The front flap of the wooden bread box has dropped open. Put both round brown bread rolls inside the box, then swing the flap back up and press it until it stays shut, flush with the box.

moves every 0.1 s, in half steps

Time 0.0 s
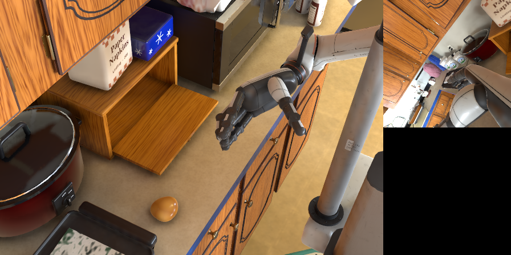C547 R539706437496505400402519505136t521485675i530648677m506649678r482650673l460647646e638646440

R503498500
hold
Ri501500500m501500500r500485502l500497502
Ri503500500m502500500r501441491l502469509
Rm503500500r502416458l509424494
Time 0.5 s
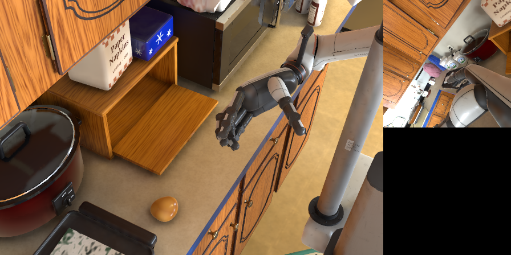C547 R539706437496505400402519505136t521485675i532648677m507649678r483609671l461628653e638646440

Ri503501500r503428424l511413455
Rr501466433l506444432
Rr501494464l502483451
Rl501501480
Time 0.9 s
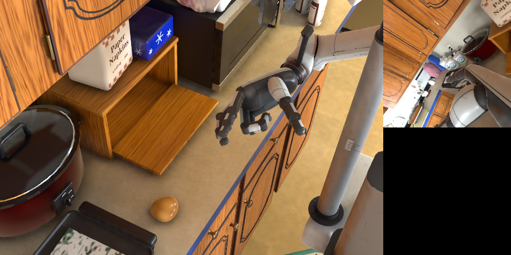C547 R539706438496505400402519505136t521484675i534648677m509649678r485557596l469554591e638646440

Ri500499500r501501497l501501493
R494508502504498502500t500506502i500494501m500494500l501501495
R481520504512496506500t500511502i500489501m500488500l500501496
R467532509521492510500t500511501i500493499m500488500
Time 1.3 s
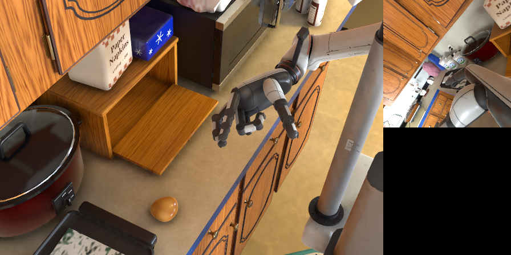C547 R536710438498511401401516503125t522492677i534637680m509641678r486557594l470555585e635646443

R458540513527490510500t500511500i500496498m500488500
R452546514529490514500t500509499i500494498m500489500
R452546512529490514500t500509500i500496500m500495500
R454546510529490514500t500505500i500495500m500495500
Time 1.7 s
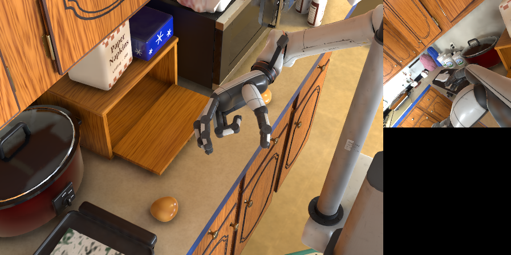C547 R527719441505529405400508497106t522503677i533631678m509629678r486557594l469555585e625647451

R452548512530492515500t500503500m500498500
R452548512530492515500t500508501i500495501m500495500r500500497l501501498
R454546510530492515500t500501500i500499500m500499500r500499500l501500500
R454546510530490515500i500499500r500500501
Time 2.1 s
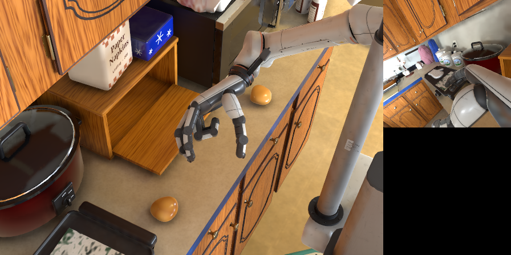C547 R515733444509553416401497488097t522509677i533627678m509626678r486557593l470555584e616650456

R452546512531490517500r500500502
R452546512531492517500
R452548509530492515500
R454548508530492515500
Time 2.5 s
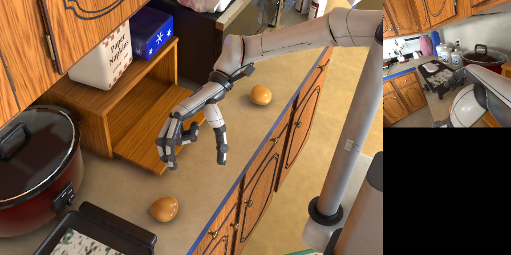C547 R505743447509569428403491479099t522506677i533627678m509627678r486557594l470555585e607653459

R454548510531490517500
R454546510530490515500
R454548508530490515500
R455548509531490517500
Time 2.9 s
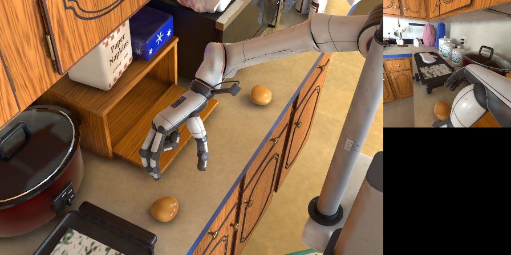C547 R494755450506584446406486467099t522506677i533627678m509627678r486557594l470555585e599656460

R455548509531490517500
R460544509528490515500
R467536506521492512500
R481522504514496510500
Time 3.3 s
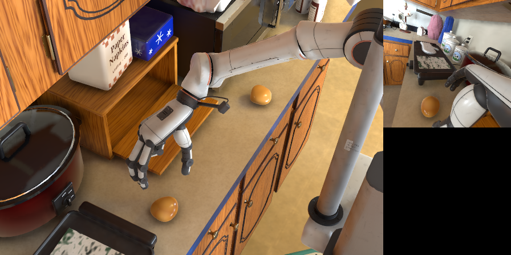C547 R484767453501593464411485456099t522506677i533627678m509627678r486557594l470555585e593660460

R494508502
hold
hold
hold
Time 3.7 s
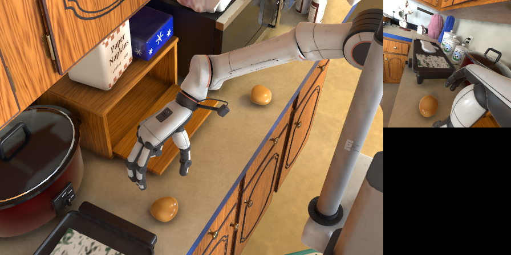C547 R484767453500594466412484456099t522506677i533627678m509627678r486557594l470555585e592660460

hold
hold
R506496501
hold
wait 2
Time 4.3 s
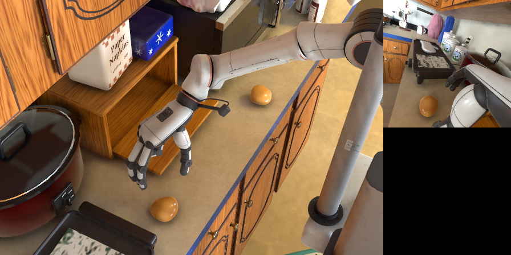C547 R484767453499594466412484456099t522506677i533627678m509627678r486557594l470555585e593660460

R503516490t500502500i500498500m500498500
R506534477t500503500i500499500r500500499l500500499
R505550465t500501500r500499500l500501500
R504556461t500502500i500499500m500499500r500500499
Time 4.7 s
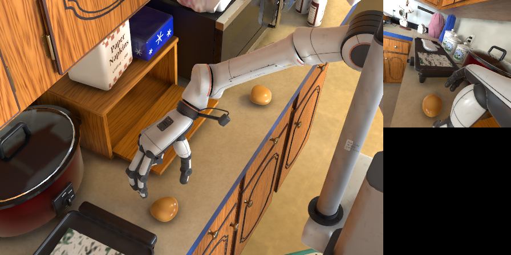C547 R484773449500594466412484456096t522508677i533626678m509625678r486557593l470555584e591661459

R505554465t499500500r500500501l500500501
R506544474t500502500i500498500m500497500
R505532479t500504500i500496500m500495500
R504524485i500496500
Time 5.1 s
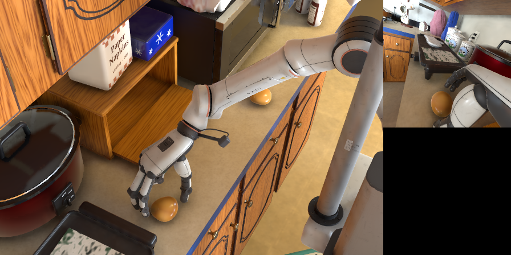C547 R485784442500594466411484456092t521510677i533624678m509622678r486557594l469555585e587664458

R503512493t500504500i500496500
Ri500499500r500500499l501500499
Rt500507500i500498500m500497500r500500496l501500496
hold
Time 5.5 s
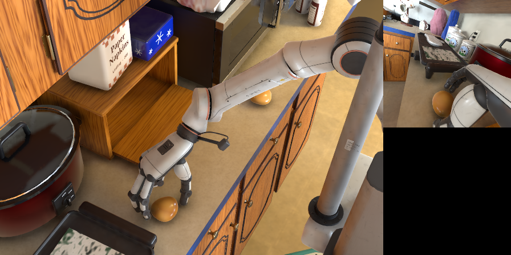C547 R485785442500594467411485456087t522512677i533621678m508619678r486557593l470555584e586664458

Rt500507500i500498500m500497500r500500496l501501496
Rt499507500i500497500m500497500r500500496l501501496
R503504498i500497500m500497500r500500496
Rt499506500i500497500m500496500r500501496l500501497
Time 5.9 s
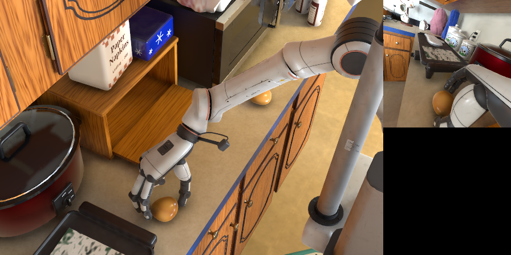C547 R485785441500594467411485456078t523517677i533617678m508615678r486557587l470557579e586664458

Rt499506500i500497500m500496500r500501496l500501497
Rt499506500i500497500l500501497
Rt499506500i500496500m500497500r499501497l500501497
Rm500497499r499502498
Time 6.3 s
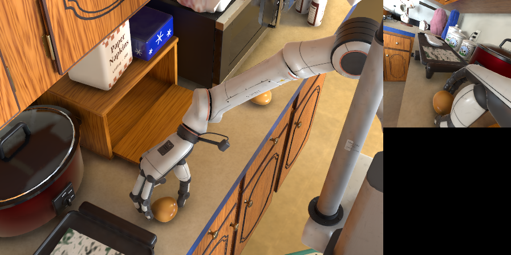C547 R485785441500594467411485456069t523522677i533613678m508611678r486558583l469558575e586664458

Rt499505499i500497499m500496499
Rt499505499i500497499r500502499
Rt499505500i500497500m501497500
Rt499504500m501497500
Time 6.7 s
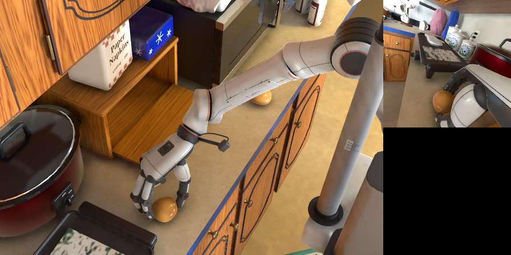C547 R485785441500594466411484456062t523526676i533610678m509608677r486560582l469558574e586664458

Rt499504500i500498500m500497500
Rt499505500i500497500m500497500
Rm500497500
Rt499503500
Ri500498500r500500502l501499502
Rt499501500m500498500r500499503l501499503
Rt499500500r500499504l501499504
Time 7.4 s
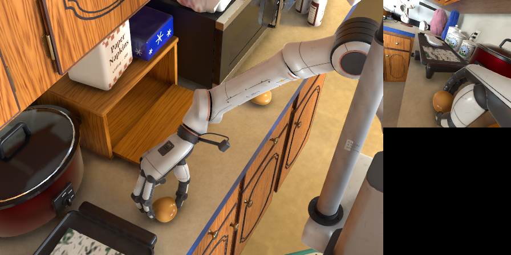C547 R485785441500594466411484456056t523529676i533606678m509605678r486559583l470558576e586664458

R503498500r500499504l500499504
R503484500r500499504l500499504
R502466503500502500500r500499504
R504450512499512498500r500499503l501499503
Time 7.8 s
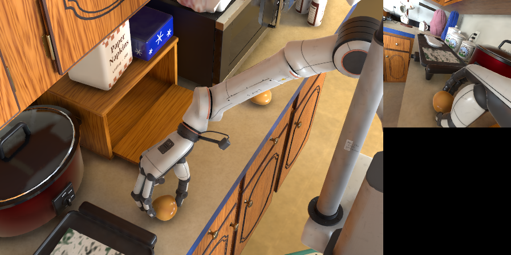C547 R485782441500594466411484457056t522528677i533606678m509604678r486558589l469556580e588663457

R504446519498524497500r500499503
R504452524497532495500
R504460524497536492500l500500501
R504470527498538494500t499500500
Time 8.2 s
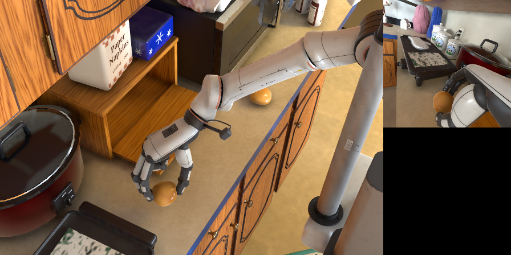C547 R485773446496593465403488478056t522528677i533606678m509604678r486557591l470555582e597657455

R505476531498536494500
R505482535500536493500r500500501
R504486541501538494500
R505488545501538494500
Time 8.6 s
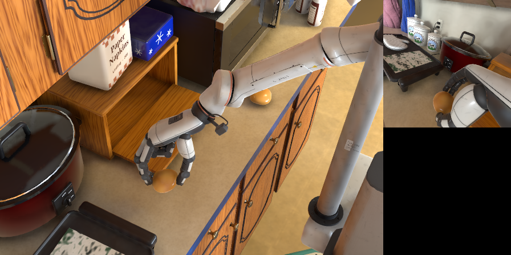C547 R485769454490593465401492507057t521527677i533606678m509604678r486557592l469555583e604653452

R504492551501536494500
R503494554502536496500
R505498555502538499500
R505500553503536500500
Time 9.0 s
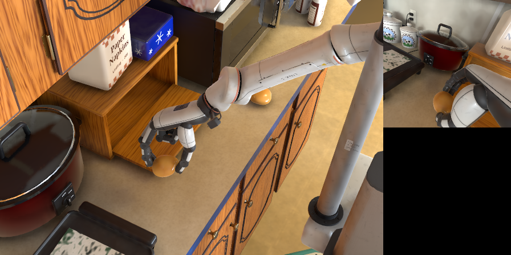C547 R485768465484593468406495534057t521527677i533606678m509604678r486557592l470555583e608651451

R504500548503536500500
R505500543504536502500
R506502540503534505500
R506502540503532508500
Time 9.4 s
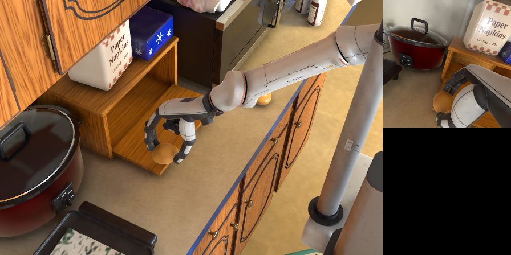C547 R485768475474593475419493558057t521527677i533606678m509604678r486557592l470555583e610650450

R507504541501532509500
R507504541501532512500
R507504541500530514500
R508504546499530516500
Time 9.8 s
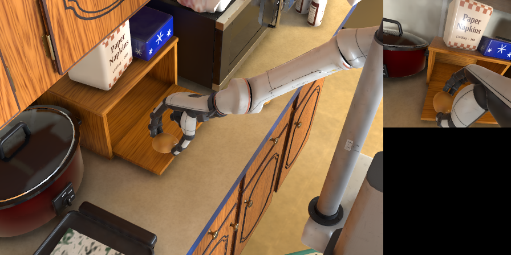C547 R485768485462591482436488576057t521527677i533606678m509604678r486557592l470555583e610650450

R507504549497532517500
R507506551495532518500
R507506551495532518500
R508506553494532519500
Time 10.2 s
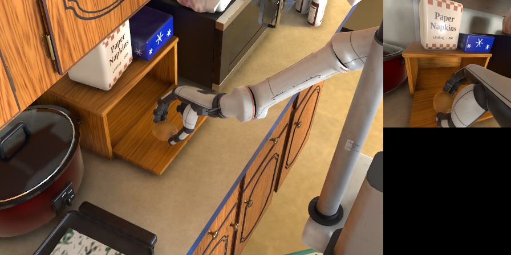C547 R485769496447584490458484589057t521527677i533606678m509604678r486557592l470555583e608651451

R508506553495532521500
R508506546495526518500
R504504534495520513500
R504500519497512507500
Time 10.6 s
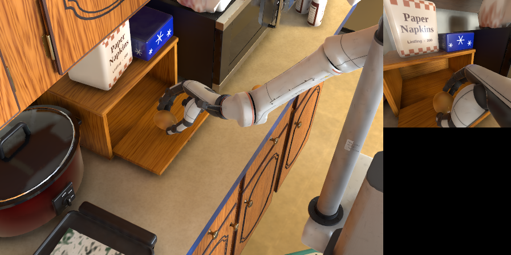C547 R486769506435576498478484596057t521527677i533606678m509604678r486557592l470555583e604653453

R502500506500504503500
R503498500
hold
R498498501
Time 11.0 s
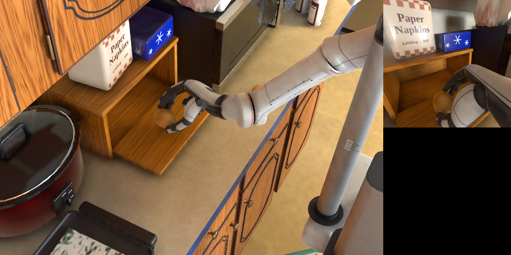C547 R486770507434575499480484597057t521527677i533606678m509604678r486557592l470555583e603653454

R479502508
R455508517
R431514524
R417516529
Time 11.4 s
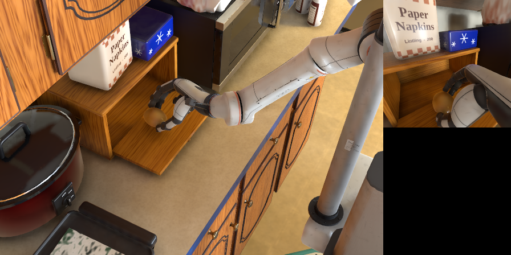C547 R476771511434575498480484597057t521527677i533606678m509604678r486557592l470555583e596657456

R413516532
R415516532
R426518527
R437520525
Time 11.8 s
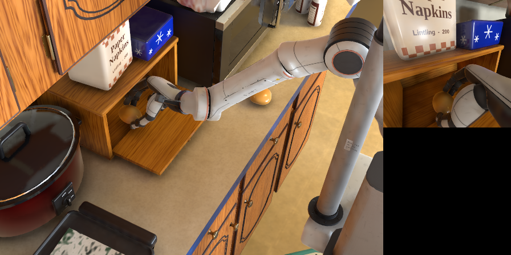C547 R457776517435576498479485597057t521527677i533606678m509604678r486557592l470555583e583667461

R449520521
R461518520
R473516517
R482512513
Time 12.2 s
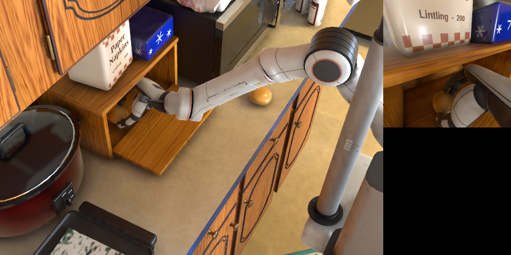C547 R447781521435576498479485597057t521527677i533606678m509604678r486557592l470555583e575675464

R490506507
hold
hold
hold
Ri500501500l501500501
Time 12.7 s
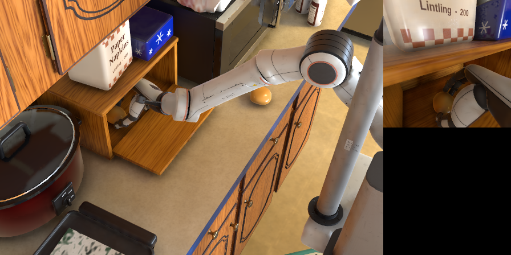C547 R446782522434575499480484597057t521527677i533606678m509604678r486557592l470555583e574677465

Rt500498500i500503500m500503500
Rt500492500i500508500m500509500r500500501
Rt500489500i500510500m500513500l500500501
Ri500508500
hold
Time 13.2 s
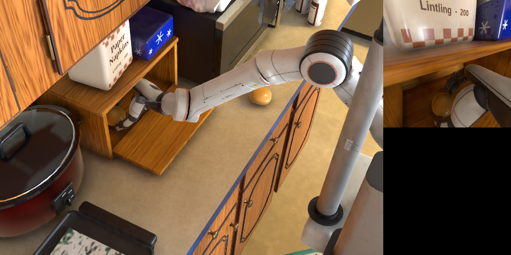C547 R446782522434575499480484597077t521517677i533616678m509616678r486557593l470555584e574677465

Rt500498500
hold
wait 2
R504496499
R517492496
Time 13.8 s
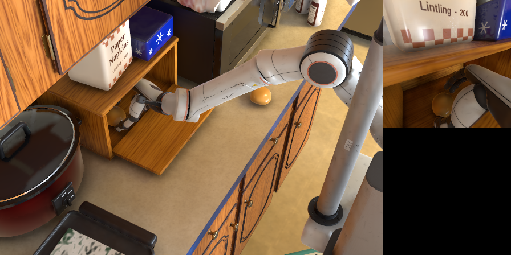C547 R446781522434575499480484597080t521515677i533617678m509617678r486557593l470555584e574677465

R530486494
R545480491
R557476487
R574472480
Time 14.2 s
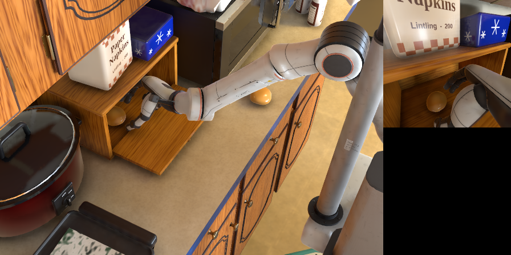C547 R456777520434575499480484597080t521515677i533617678m509617678r486557593l470555584e580670463

R587468478
R595468475
R593472476
R578478479
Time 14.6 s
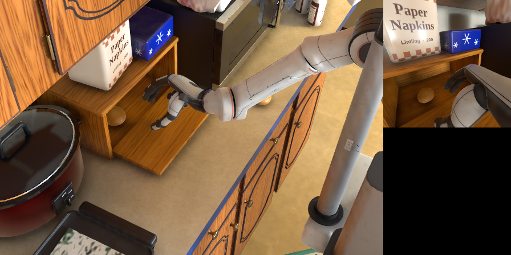C547 R476771514434575499480484597081t521515677i533617678m509617678r486557593l470555584e594659458

R560484485
R536490492
R513496498
hold
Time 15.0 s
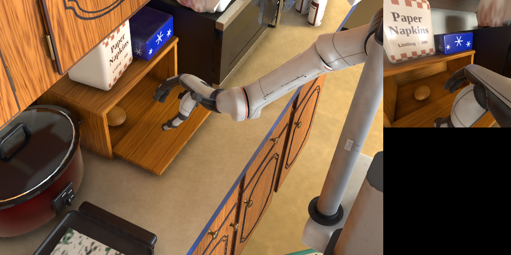C547 R482769513434575499480484597081t521515677i533617678m509617678r486557593l470555584e601655456

hold
R525498507500506497500t500498500i500503500m500502500
R552496515499512496500t500492500i500508500m500508500
R577494522497518492500t500491500i500510500m500509500
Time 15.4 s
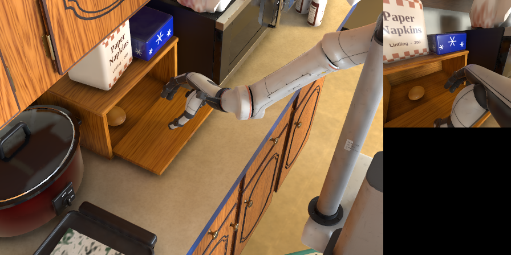C547 R489769515436577502485485598090t521511677i533622678m509622678r486557593l470555584e604653455

R588496529496522491500m500507500
R594498529498524490500
R597498530498526490500
R597498530496526488500
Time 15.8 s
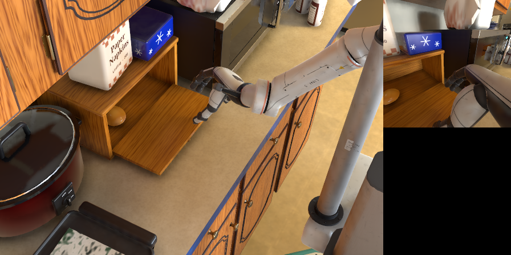C547 R507768521441580510500487599099t521506677i533627678m509627678r486557593l470555584e614650452

R595498531498524487500
R595498531498524487500
R595498531497526485500
R595498531495526486500
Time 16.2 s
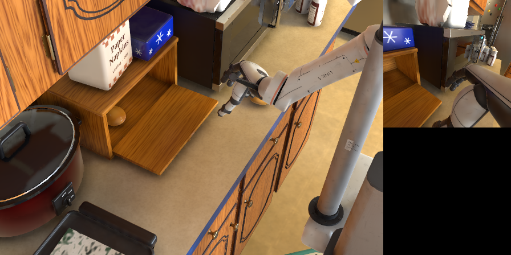C547 R530768529453586519519489597099t521506677i533627678m509627678r486557593l470555584e622647449

R592498531495526486500
R595498531494526485500
R593496532493526483500
R593496532493526483500
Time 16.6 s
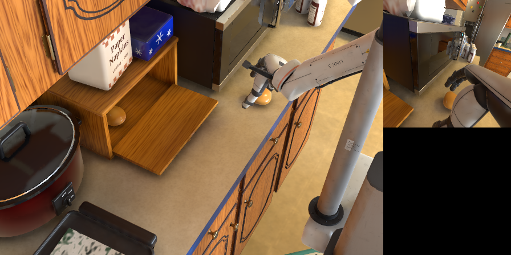C547 R551768536465591523537491593099t521506677i533627678m509627678r486557593l470555584e629646446

R591496532491526484500
R577496527492522486500
R561498521494518487500
R535498512
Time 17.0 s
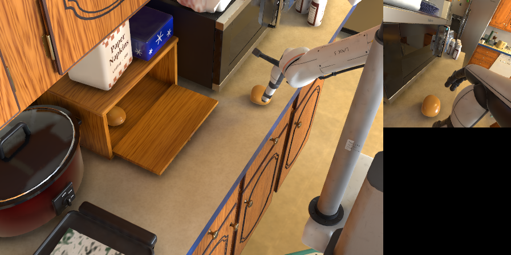C547 R566767541476595522549492587099t521506677i533627678m509627678r486557593l470555584e631646446

hold
hold
hold
R502500499
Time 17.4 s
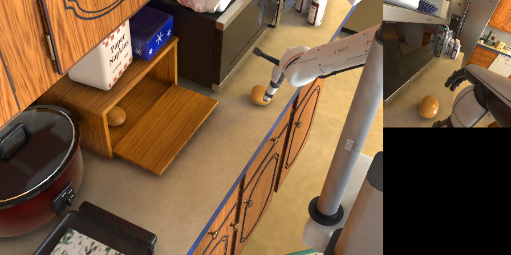C547 R567767542477595522549492587099t521506677i533627678m509627678r486557593l470555584e631646446

hold
R498510504t500501500i500499500
R492526510t501506500i500497500m500498500r500500499l500500499
R485544518t500503500r500500501l501500500
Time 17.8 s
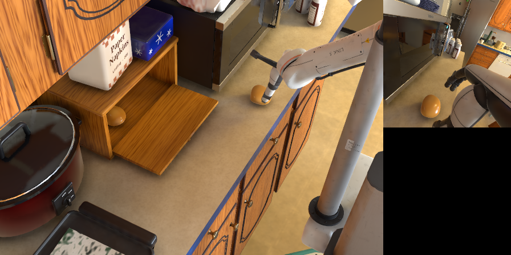C547 R566770543477595522549492587097t521508677i533626678m509627678r486557593l470555584e628646448

R481556521t500502500i500499500r499500500
R478558520t500505500i500497500m500496500r500501498l500501498
R481550518t500499500i500499500m500498500r499500500l500500501
R486538515t500504500i500495500m500495500r500500501l500500501
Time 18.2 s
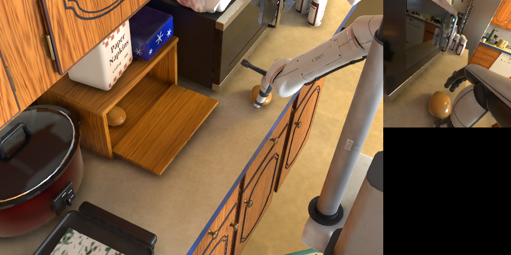C547 R561782547478595522549492587089t521512677i533623678m509623678r486557592l470556583e617650458

R490530510i500495500m500495500
R493518507t500504500i500498500m500499500r500500499l500500499
Rt500501500i500498500m500498500r500500501l501500500
Rt501502500r500500499
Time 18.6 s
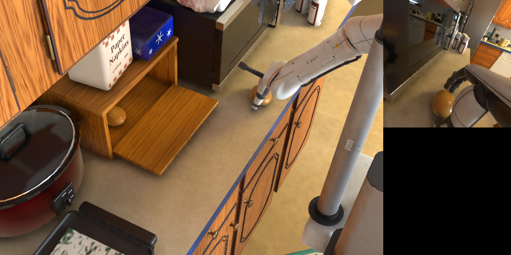C547 R559786549477595521549492587085t521514677i533620678m509620678r486557593l470556584e613651461

R502504499t501506500i500496500m500496500r500501497l501501497
Rr500500496l501500496
Rt501507500i500497500m500497500r500500496l501500496
Rt500507500i500497500m500497500r500500496l500500496
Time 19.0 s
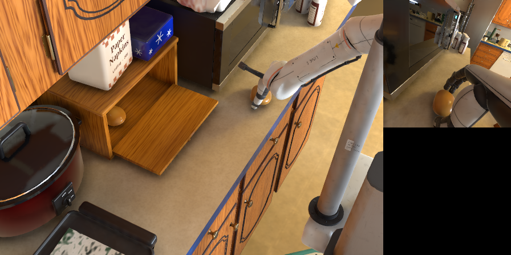C547 R559786549477595521549493587077t522517676i533616678m509616678r486557589l470556581e613651461

Ri500497500m500497500r500500496l500501496
Rt500506500i500497500m500497500r500501496
Rt499506500i500497500m500497500r500501496l501501497
Rt499506500i500497500m500497500l500501497
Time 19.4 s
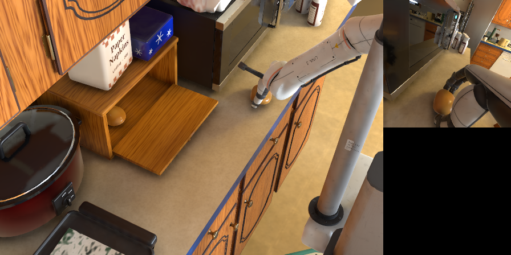C547 R559786549477595521549493587069t523522677i533612678m509612678r486558584l470557576e613651461

Rt499506500i500497500m500497500r499501497
Ri500497500m500497500r499502498l500501498
Rt499505500i500497500m500497500
Rt499505499i500497499m500497499r500502499
Rt499506499i500497500m500497499
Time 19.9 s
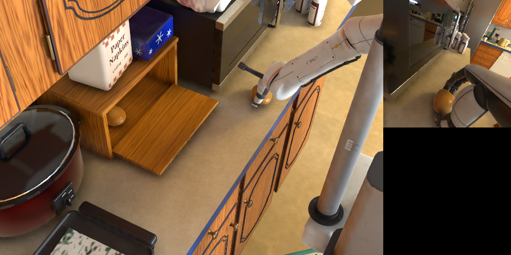C547 R559787549477595521549492587060t523526676i533608677m509608677r486560582l469558574e613651461

Ri500497500m500497499
Rt499504500
Rt499504500i500497500m500497500
hold
Rt499504500m500497500
Ri500498500r500500501l501500501
Rt499502500m500499500r500499502l501499502
Rr500499503l501499503
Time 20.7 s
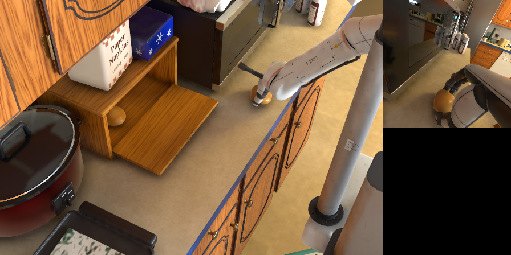C547 R559787549477595522549492587053t523529677i533604678m509604677r486560583l470558575e613651461

Rt499501500r500499504l500499504
Rr500499504l500499504
R504492499t499500500r500499504l501499504
R502476499r500499504l501499503
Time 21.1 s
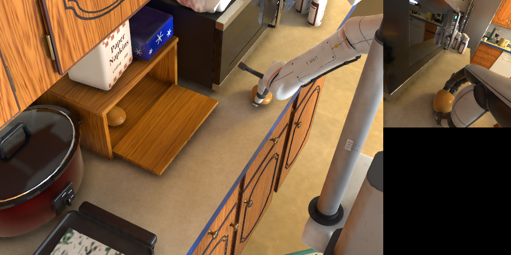C547 R559786549477595522549492587054t522529677i533604678m509604677r486558588l469557579e613651461

R491452494504496502500l501499503
R478428486510488510500r500499502
R461428476513482515500r500500502
R443442467514478517500i501500500l500500501
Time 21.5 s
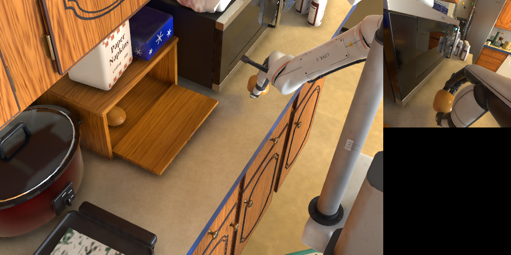C547 R554773547470592525543489590054t522528677i533604678m509604677r486557591l470555582e622648453

R427464458513476518500
R423484453507476517500
R419494454504474517500
R413500459504474517500
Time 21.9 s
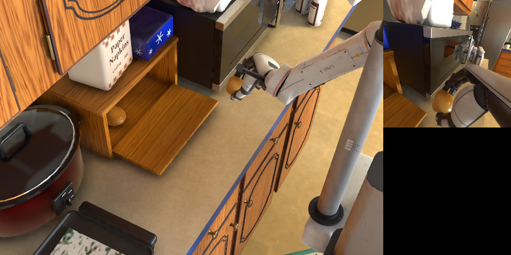C547 R536768537454585525527487595054t522528677i534604678m509604677r486558592l470555583e622647450

R409504464503474515500
R405504469503476515500
R403504473505478514500
R401506474504478512500
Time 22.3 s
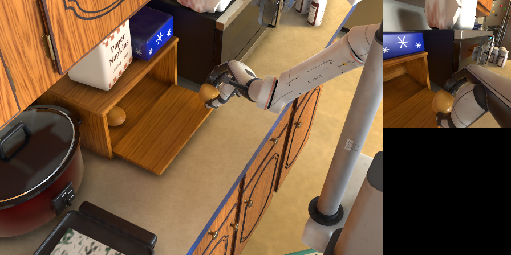C547 R514769530443580519512485598054t522528677i534604678m509604677r486558592l470555583e614650453

R410506480502480510500
R427504483502484510500
R453502489501490509500
R481500497r500499501
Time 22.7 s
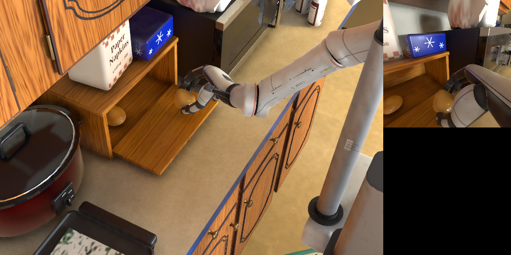C547 R498770526436576513501484599054t522528677i534604678m509604677r486558592l470555583e605653456

hold
R503498500
hold
R490500507
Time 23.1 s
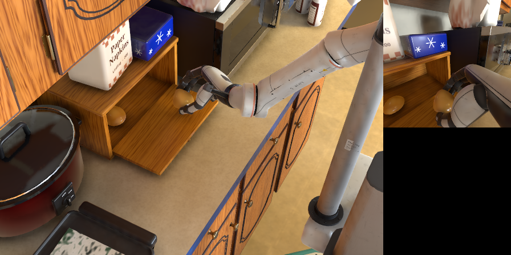C547 R497770526436575513501484599054t522528677i534604678m509604677r486557593l470555583e605653456

R471506518
R447512529
R429514538
R419516542
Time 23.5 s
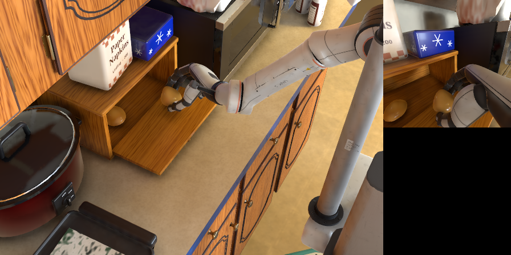C547 R488772530436576512501484599054t522528677i534604678m509604677r486557593l470555583e596658461

R419518542
R428518540501500502500
R438518536
R449518531
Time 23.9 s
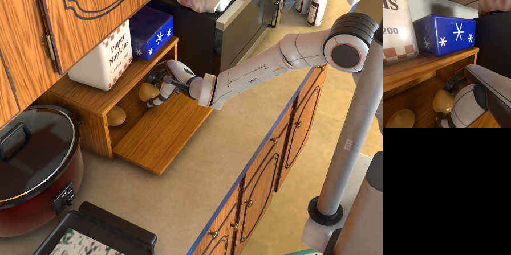C547 R469777540436576512500485599054t522528677i534604678m509604677r486557593l470555583e584668467

R458520527
R469518522
R477514516
R487508509
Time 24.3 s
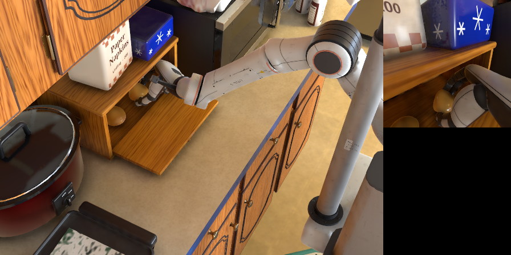C547 R461781545436576512500485599054t522528677i534604678m509604677r486557593l470555583e578675470

hold
hold
hold
Rt500499500i499501500m500501501l500500501
Rt500494500i500506500m500506501
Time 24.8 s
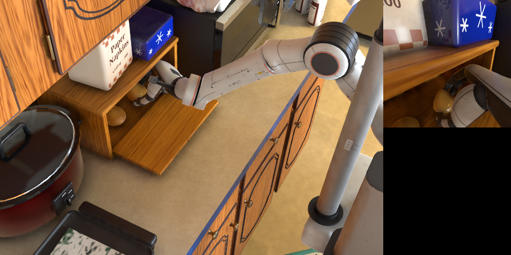C547 R460782546435575512500484599055t522528677i534604678m509604678r486557593l470555583e577676470

Rt500489500i500512500m500511500r500500501
Rt500489500i500512500m500512500l501500501
hold
hold
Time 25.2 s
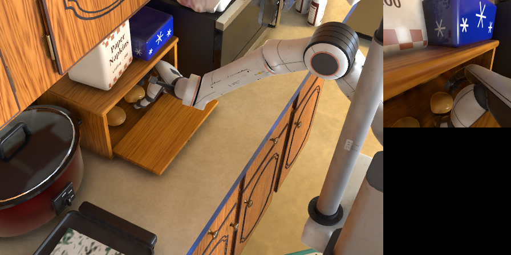C547 R460782546435575512501484599079t521517677i534617678m509617678r486557594l470555584e577676470

hold
hold
R509496496
R520490491
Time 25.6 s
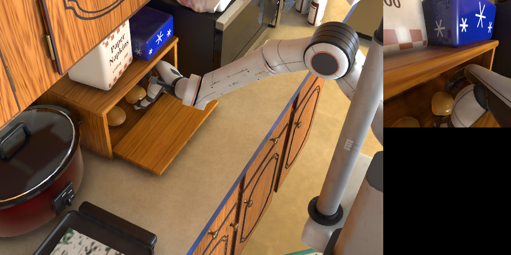C547 R461782545435575512501484599080t521516677i534617678m509618678r486557594l470555585e578676470

R535482483
R548476474
R562472466
R575468460502498499500
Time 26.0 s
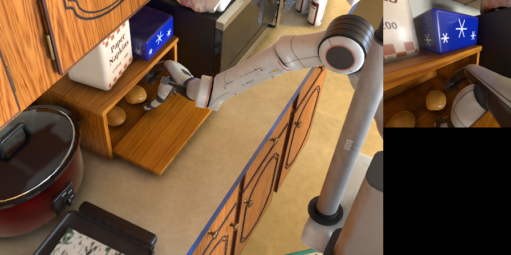C547 R471777540435575513501484599080t521516677i534617678m509618678r486557594l470555585e585668467

R575470460505492497500
R562478466509482491500
R552484473512476489500
R550484474513474491500
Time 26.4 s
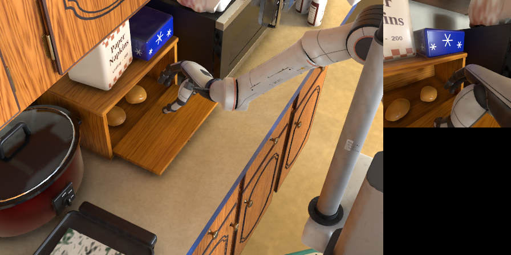C547 R483772533437577511492479597080t521516677i534617678m509618678r486557594l470555585e596659462

R550482474513476491500
R546484478513476491500
R542488480513474491500
R542492480513474491500
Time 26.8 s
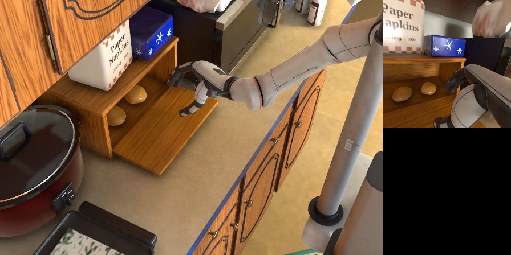C547 R493769528441580509472469591081t521516677i534617678m509618678r486557594l470555585e606654460

R542492480513476491500
R544494479513476491500
R545496481511476492500
R546498482511476492500
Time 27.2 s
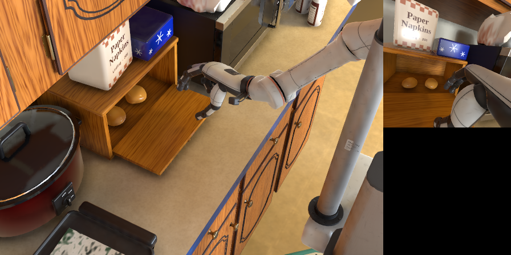C547 R503768523445583507454463581081t521516677i534617678m509618678r486557594l470555585e613651458

R547502484511476492500
R549504483511476492500
R552506483512474489500
R550508484512476489500
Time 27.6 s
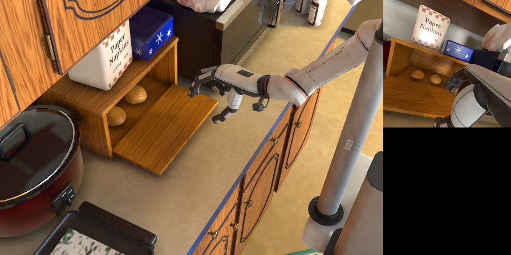C547 R515769519450587505436459565081t521516677i534617678m509618678r486557594l470555585e620649456

R553510485510476490500
R553512485510474490500
R551512486510474490500
R550512487509474489500
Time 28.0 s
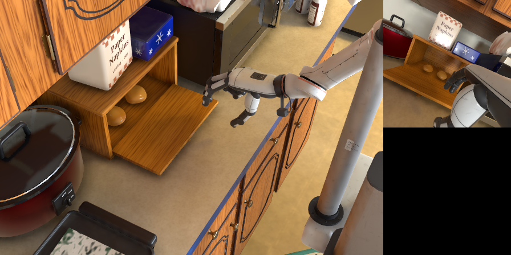C547 R526772515456589504422459547081t521516677i534617678m509618678r486557594l470555585e625648455

R550512487509472489500
R551512486511472488500
R551514486510472486500
R553514485509470484500
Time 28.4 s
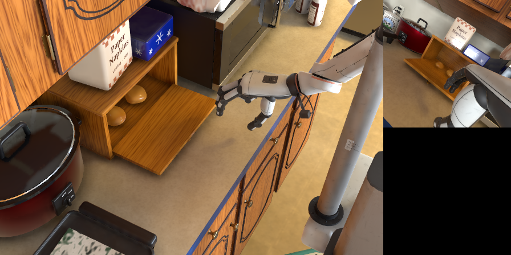C547 R537775512463593503411463526081t521516677i534617678m509618678r486557594l470555585e628647454

R547512487507474485500
R539510490506478488500
R527506493504484492500
R513500498
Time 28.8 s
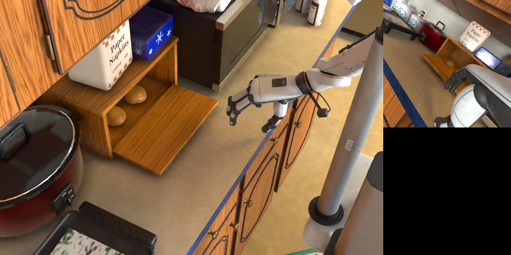C547 R546778509470595503405470509081t521516677i534617678m509618678r486557594l470555585e630647454

hold
hold
hold
R502500499
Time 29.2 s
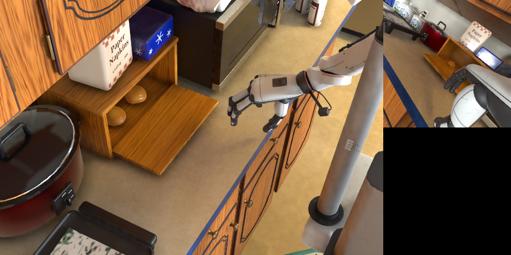C547 R546778510471596502405470509081t521516677i534617678m509618678r486557594l470555585e630647454

Ri500501500
Rt522508501i501515499m500506501r500500502
Rt560542491i502541492m500523502r499500524l500499506
Rt576576468i504570473m499559496r494538569l495510541
Rt553599444i503566465m498579478r486611566l481556563
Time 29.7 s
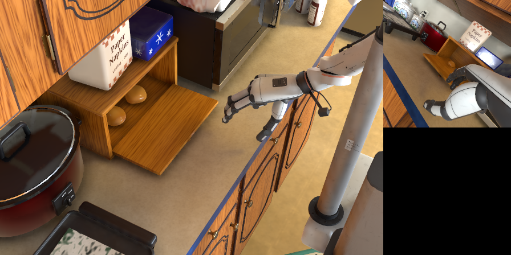C547 R546778509471596502405470509079t580552669i536659670m509645681r485558624l473555597e630647454

Rt504594436i501538475m497564472r490639523l469607536
Rt479561457i500513488m498533479r495603483l477606496
Rt475528483i500507492m499515487l492560479
Rt486508498m500510490r501514487l500520484
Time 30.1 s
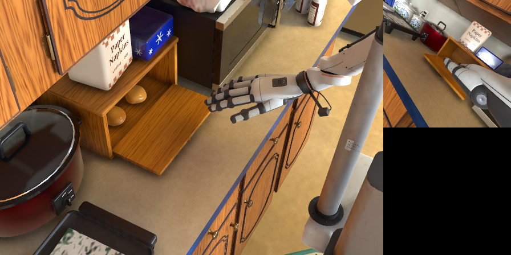C547 R546778509471596502405470509038t588644606i537698644m506708654r475693650l442663632e630647454

R502502499m500508492r500510490l501507493
R503522498t500500499
R508548497t501500500
R511574495t501500500
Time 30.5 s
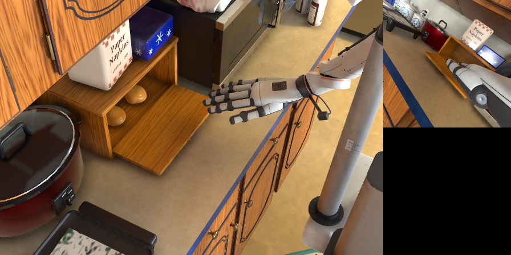C547 R547783509471596502405471509042t580647605i538704638m506718645r475705639l443674621e627648458

R513588494t499501500
R510588493
R507574495t497501500
R505552497t499500500
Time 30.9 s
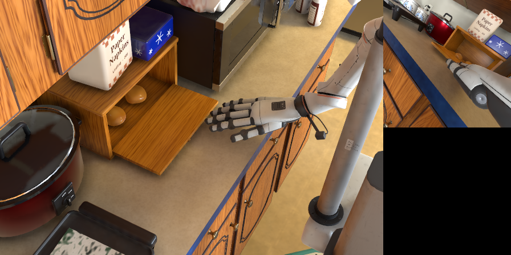C547 R549801508471596502405471509042t579648605i538704638m506718645r475705639l443674621e619655475

R503534498
R502516499
hold
hold
hold
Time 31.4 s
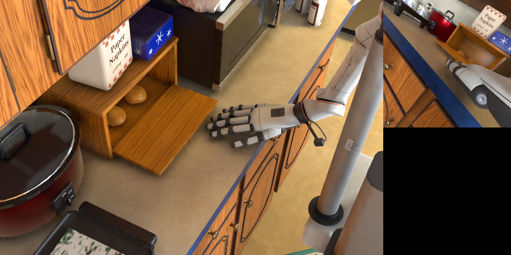C547 R549806508471596502405471509042t579648605i538704638m506718645r475705639l443674621e616657480

hold
hold
hold
R500498497
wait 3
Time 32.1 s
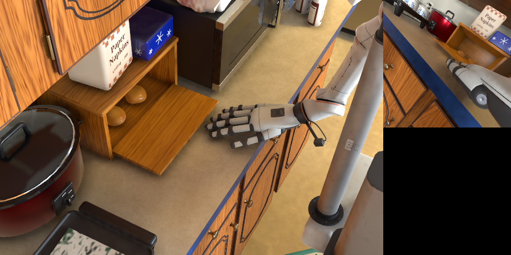C547 R549806508471596502405471509042t579648605i538704638m506718645r475705639l443674621e616657480

R492500506
R482500510
R474496516
R469490519
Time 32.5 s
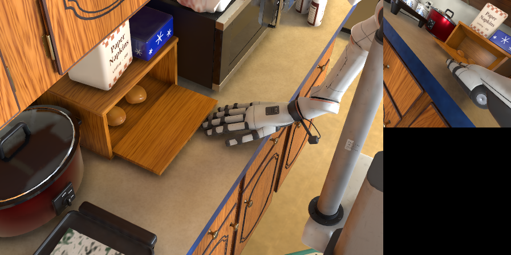C547 R544806510471596502405471509042t579648605i538704638m506718645r476704641l443674621e615658480

R468474520502500503500m500501498r499502498
R471458518m500500499
R473442517501500509500r498503496
R471434515501500512500r498503497
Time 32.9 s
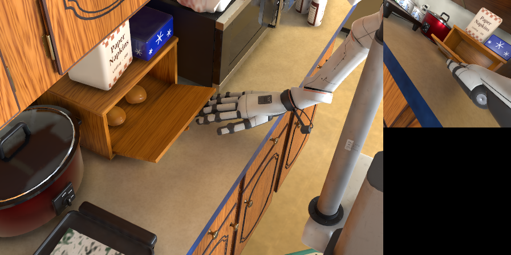C547 R537797514467594503406467508042t579648605i538704638m506718645r476705639l443674621e615656476

R468432517501500512500
R461434520501500512500r498502497
R452440526501500512500r499503496
R447448529501500512500
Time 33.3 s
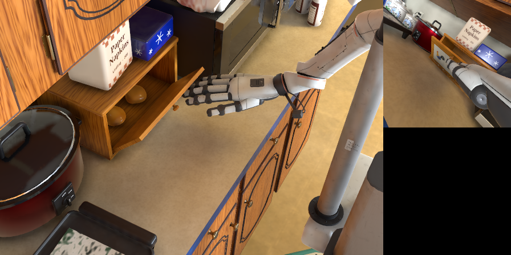C547 R527783520461592503408460508042t579648605i538704638m506718644r474706639l443674621e617653471

R444456532502500513500r500503496
R444466532501500512500
R449476528501502509500
R454482525503502508500
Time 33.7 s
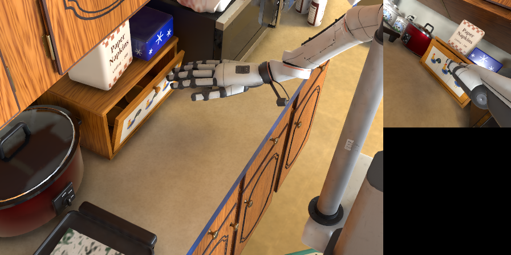C547 R515777526455589504411455508042t579648605i538704638m506718644r475707637l443674621e614655473

R463486521502500506500r499501499
R471490518
R480492514r500499502
R484494509
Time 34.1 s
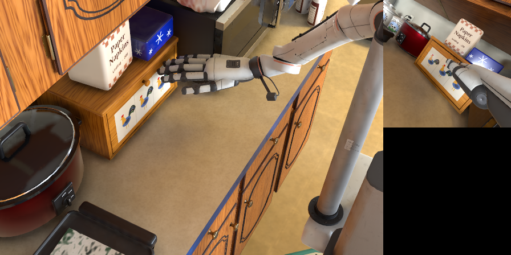C547 R508775530454589504412454508042t579648605i538704638m506718644r474707637l443674621e611657476

Rr501498502
R498498501
hold
hold
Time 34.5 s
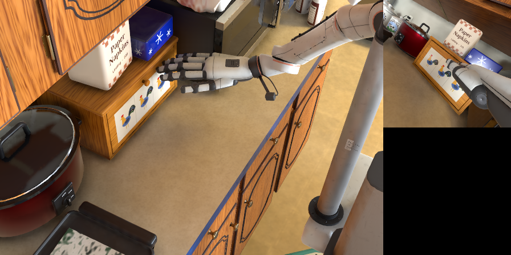C547 R508775531452588504412452508042t579648605i538704638m506718644r476705639l443674621e610658476

R518496490
R538490481
R558484471
R569482466
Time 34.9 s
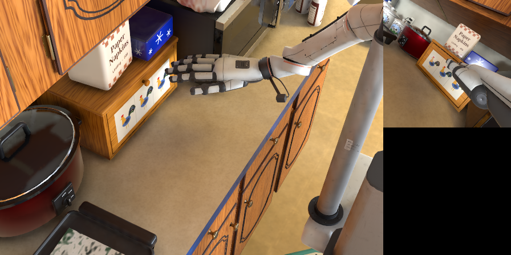C547 R517772526453588505412452508042t579648605i538704638m506718644r475705638l443674621e615655472

R572482464
R571484465
R561486469
R547490477
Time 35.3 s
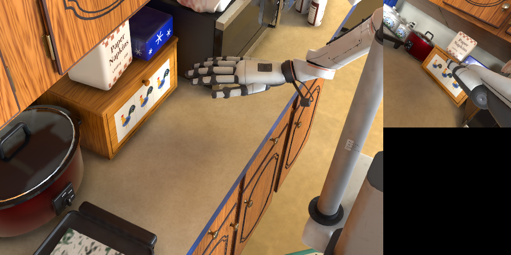C547 R529769520452588505413452508042t579648605i538704638m506718644r475705638l443674621e624650464

R527496486
hold
hold
hold
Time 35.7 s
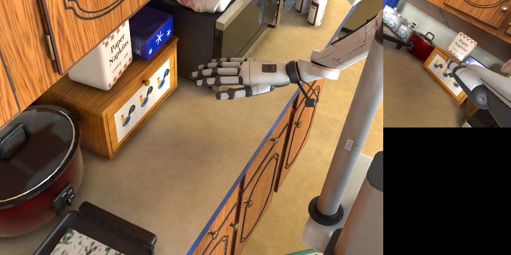C547 R532769519453588504412453508042t579648605i538704638m506718644r475705638l443674621e625649462

hold
hold
hold
R502498499
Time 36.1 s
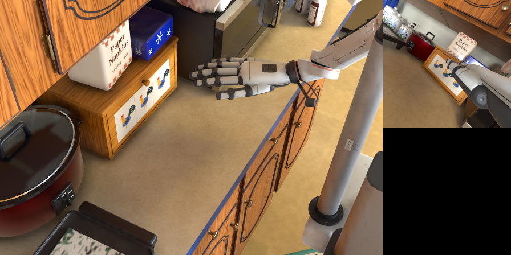C547 R532769519453588504412453508042t579648605i538704638m506718644r475705638l443674621e625649462

hold
hold
hold
hold
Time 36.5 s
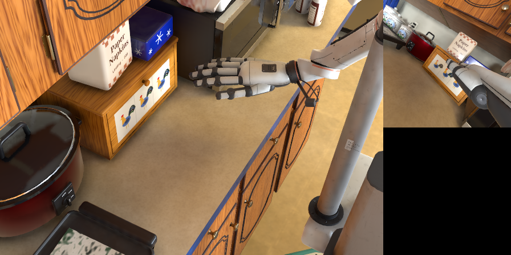C547 R532769519453588504412453508042t579648605i538704638m506718644r475705638l443674621e625649461

done
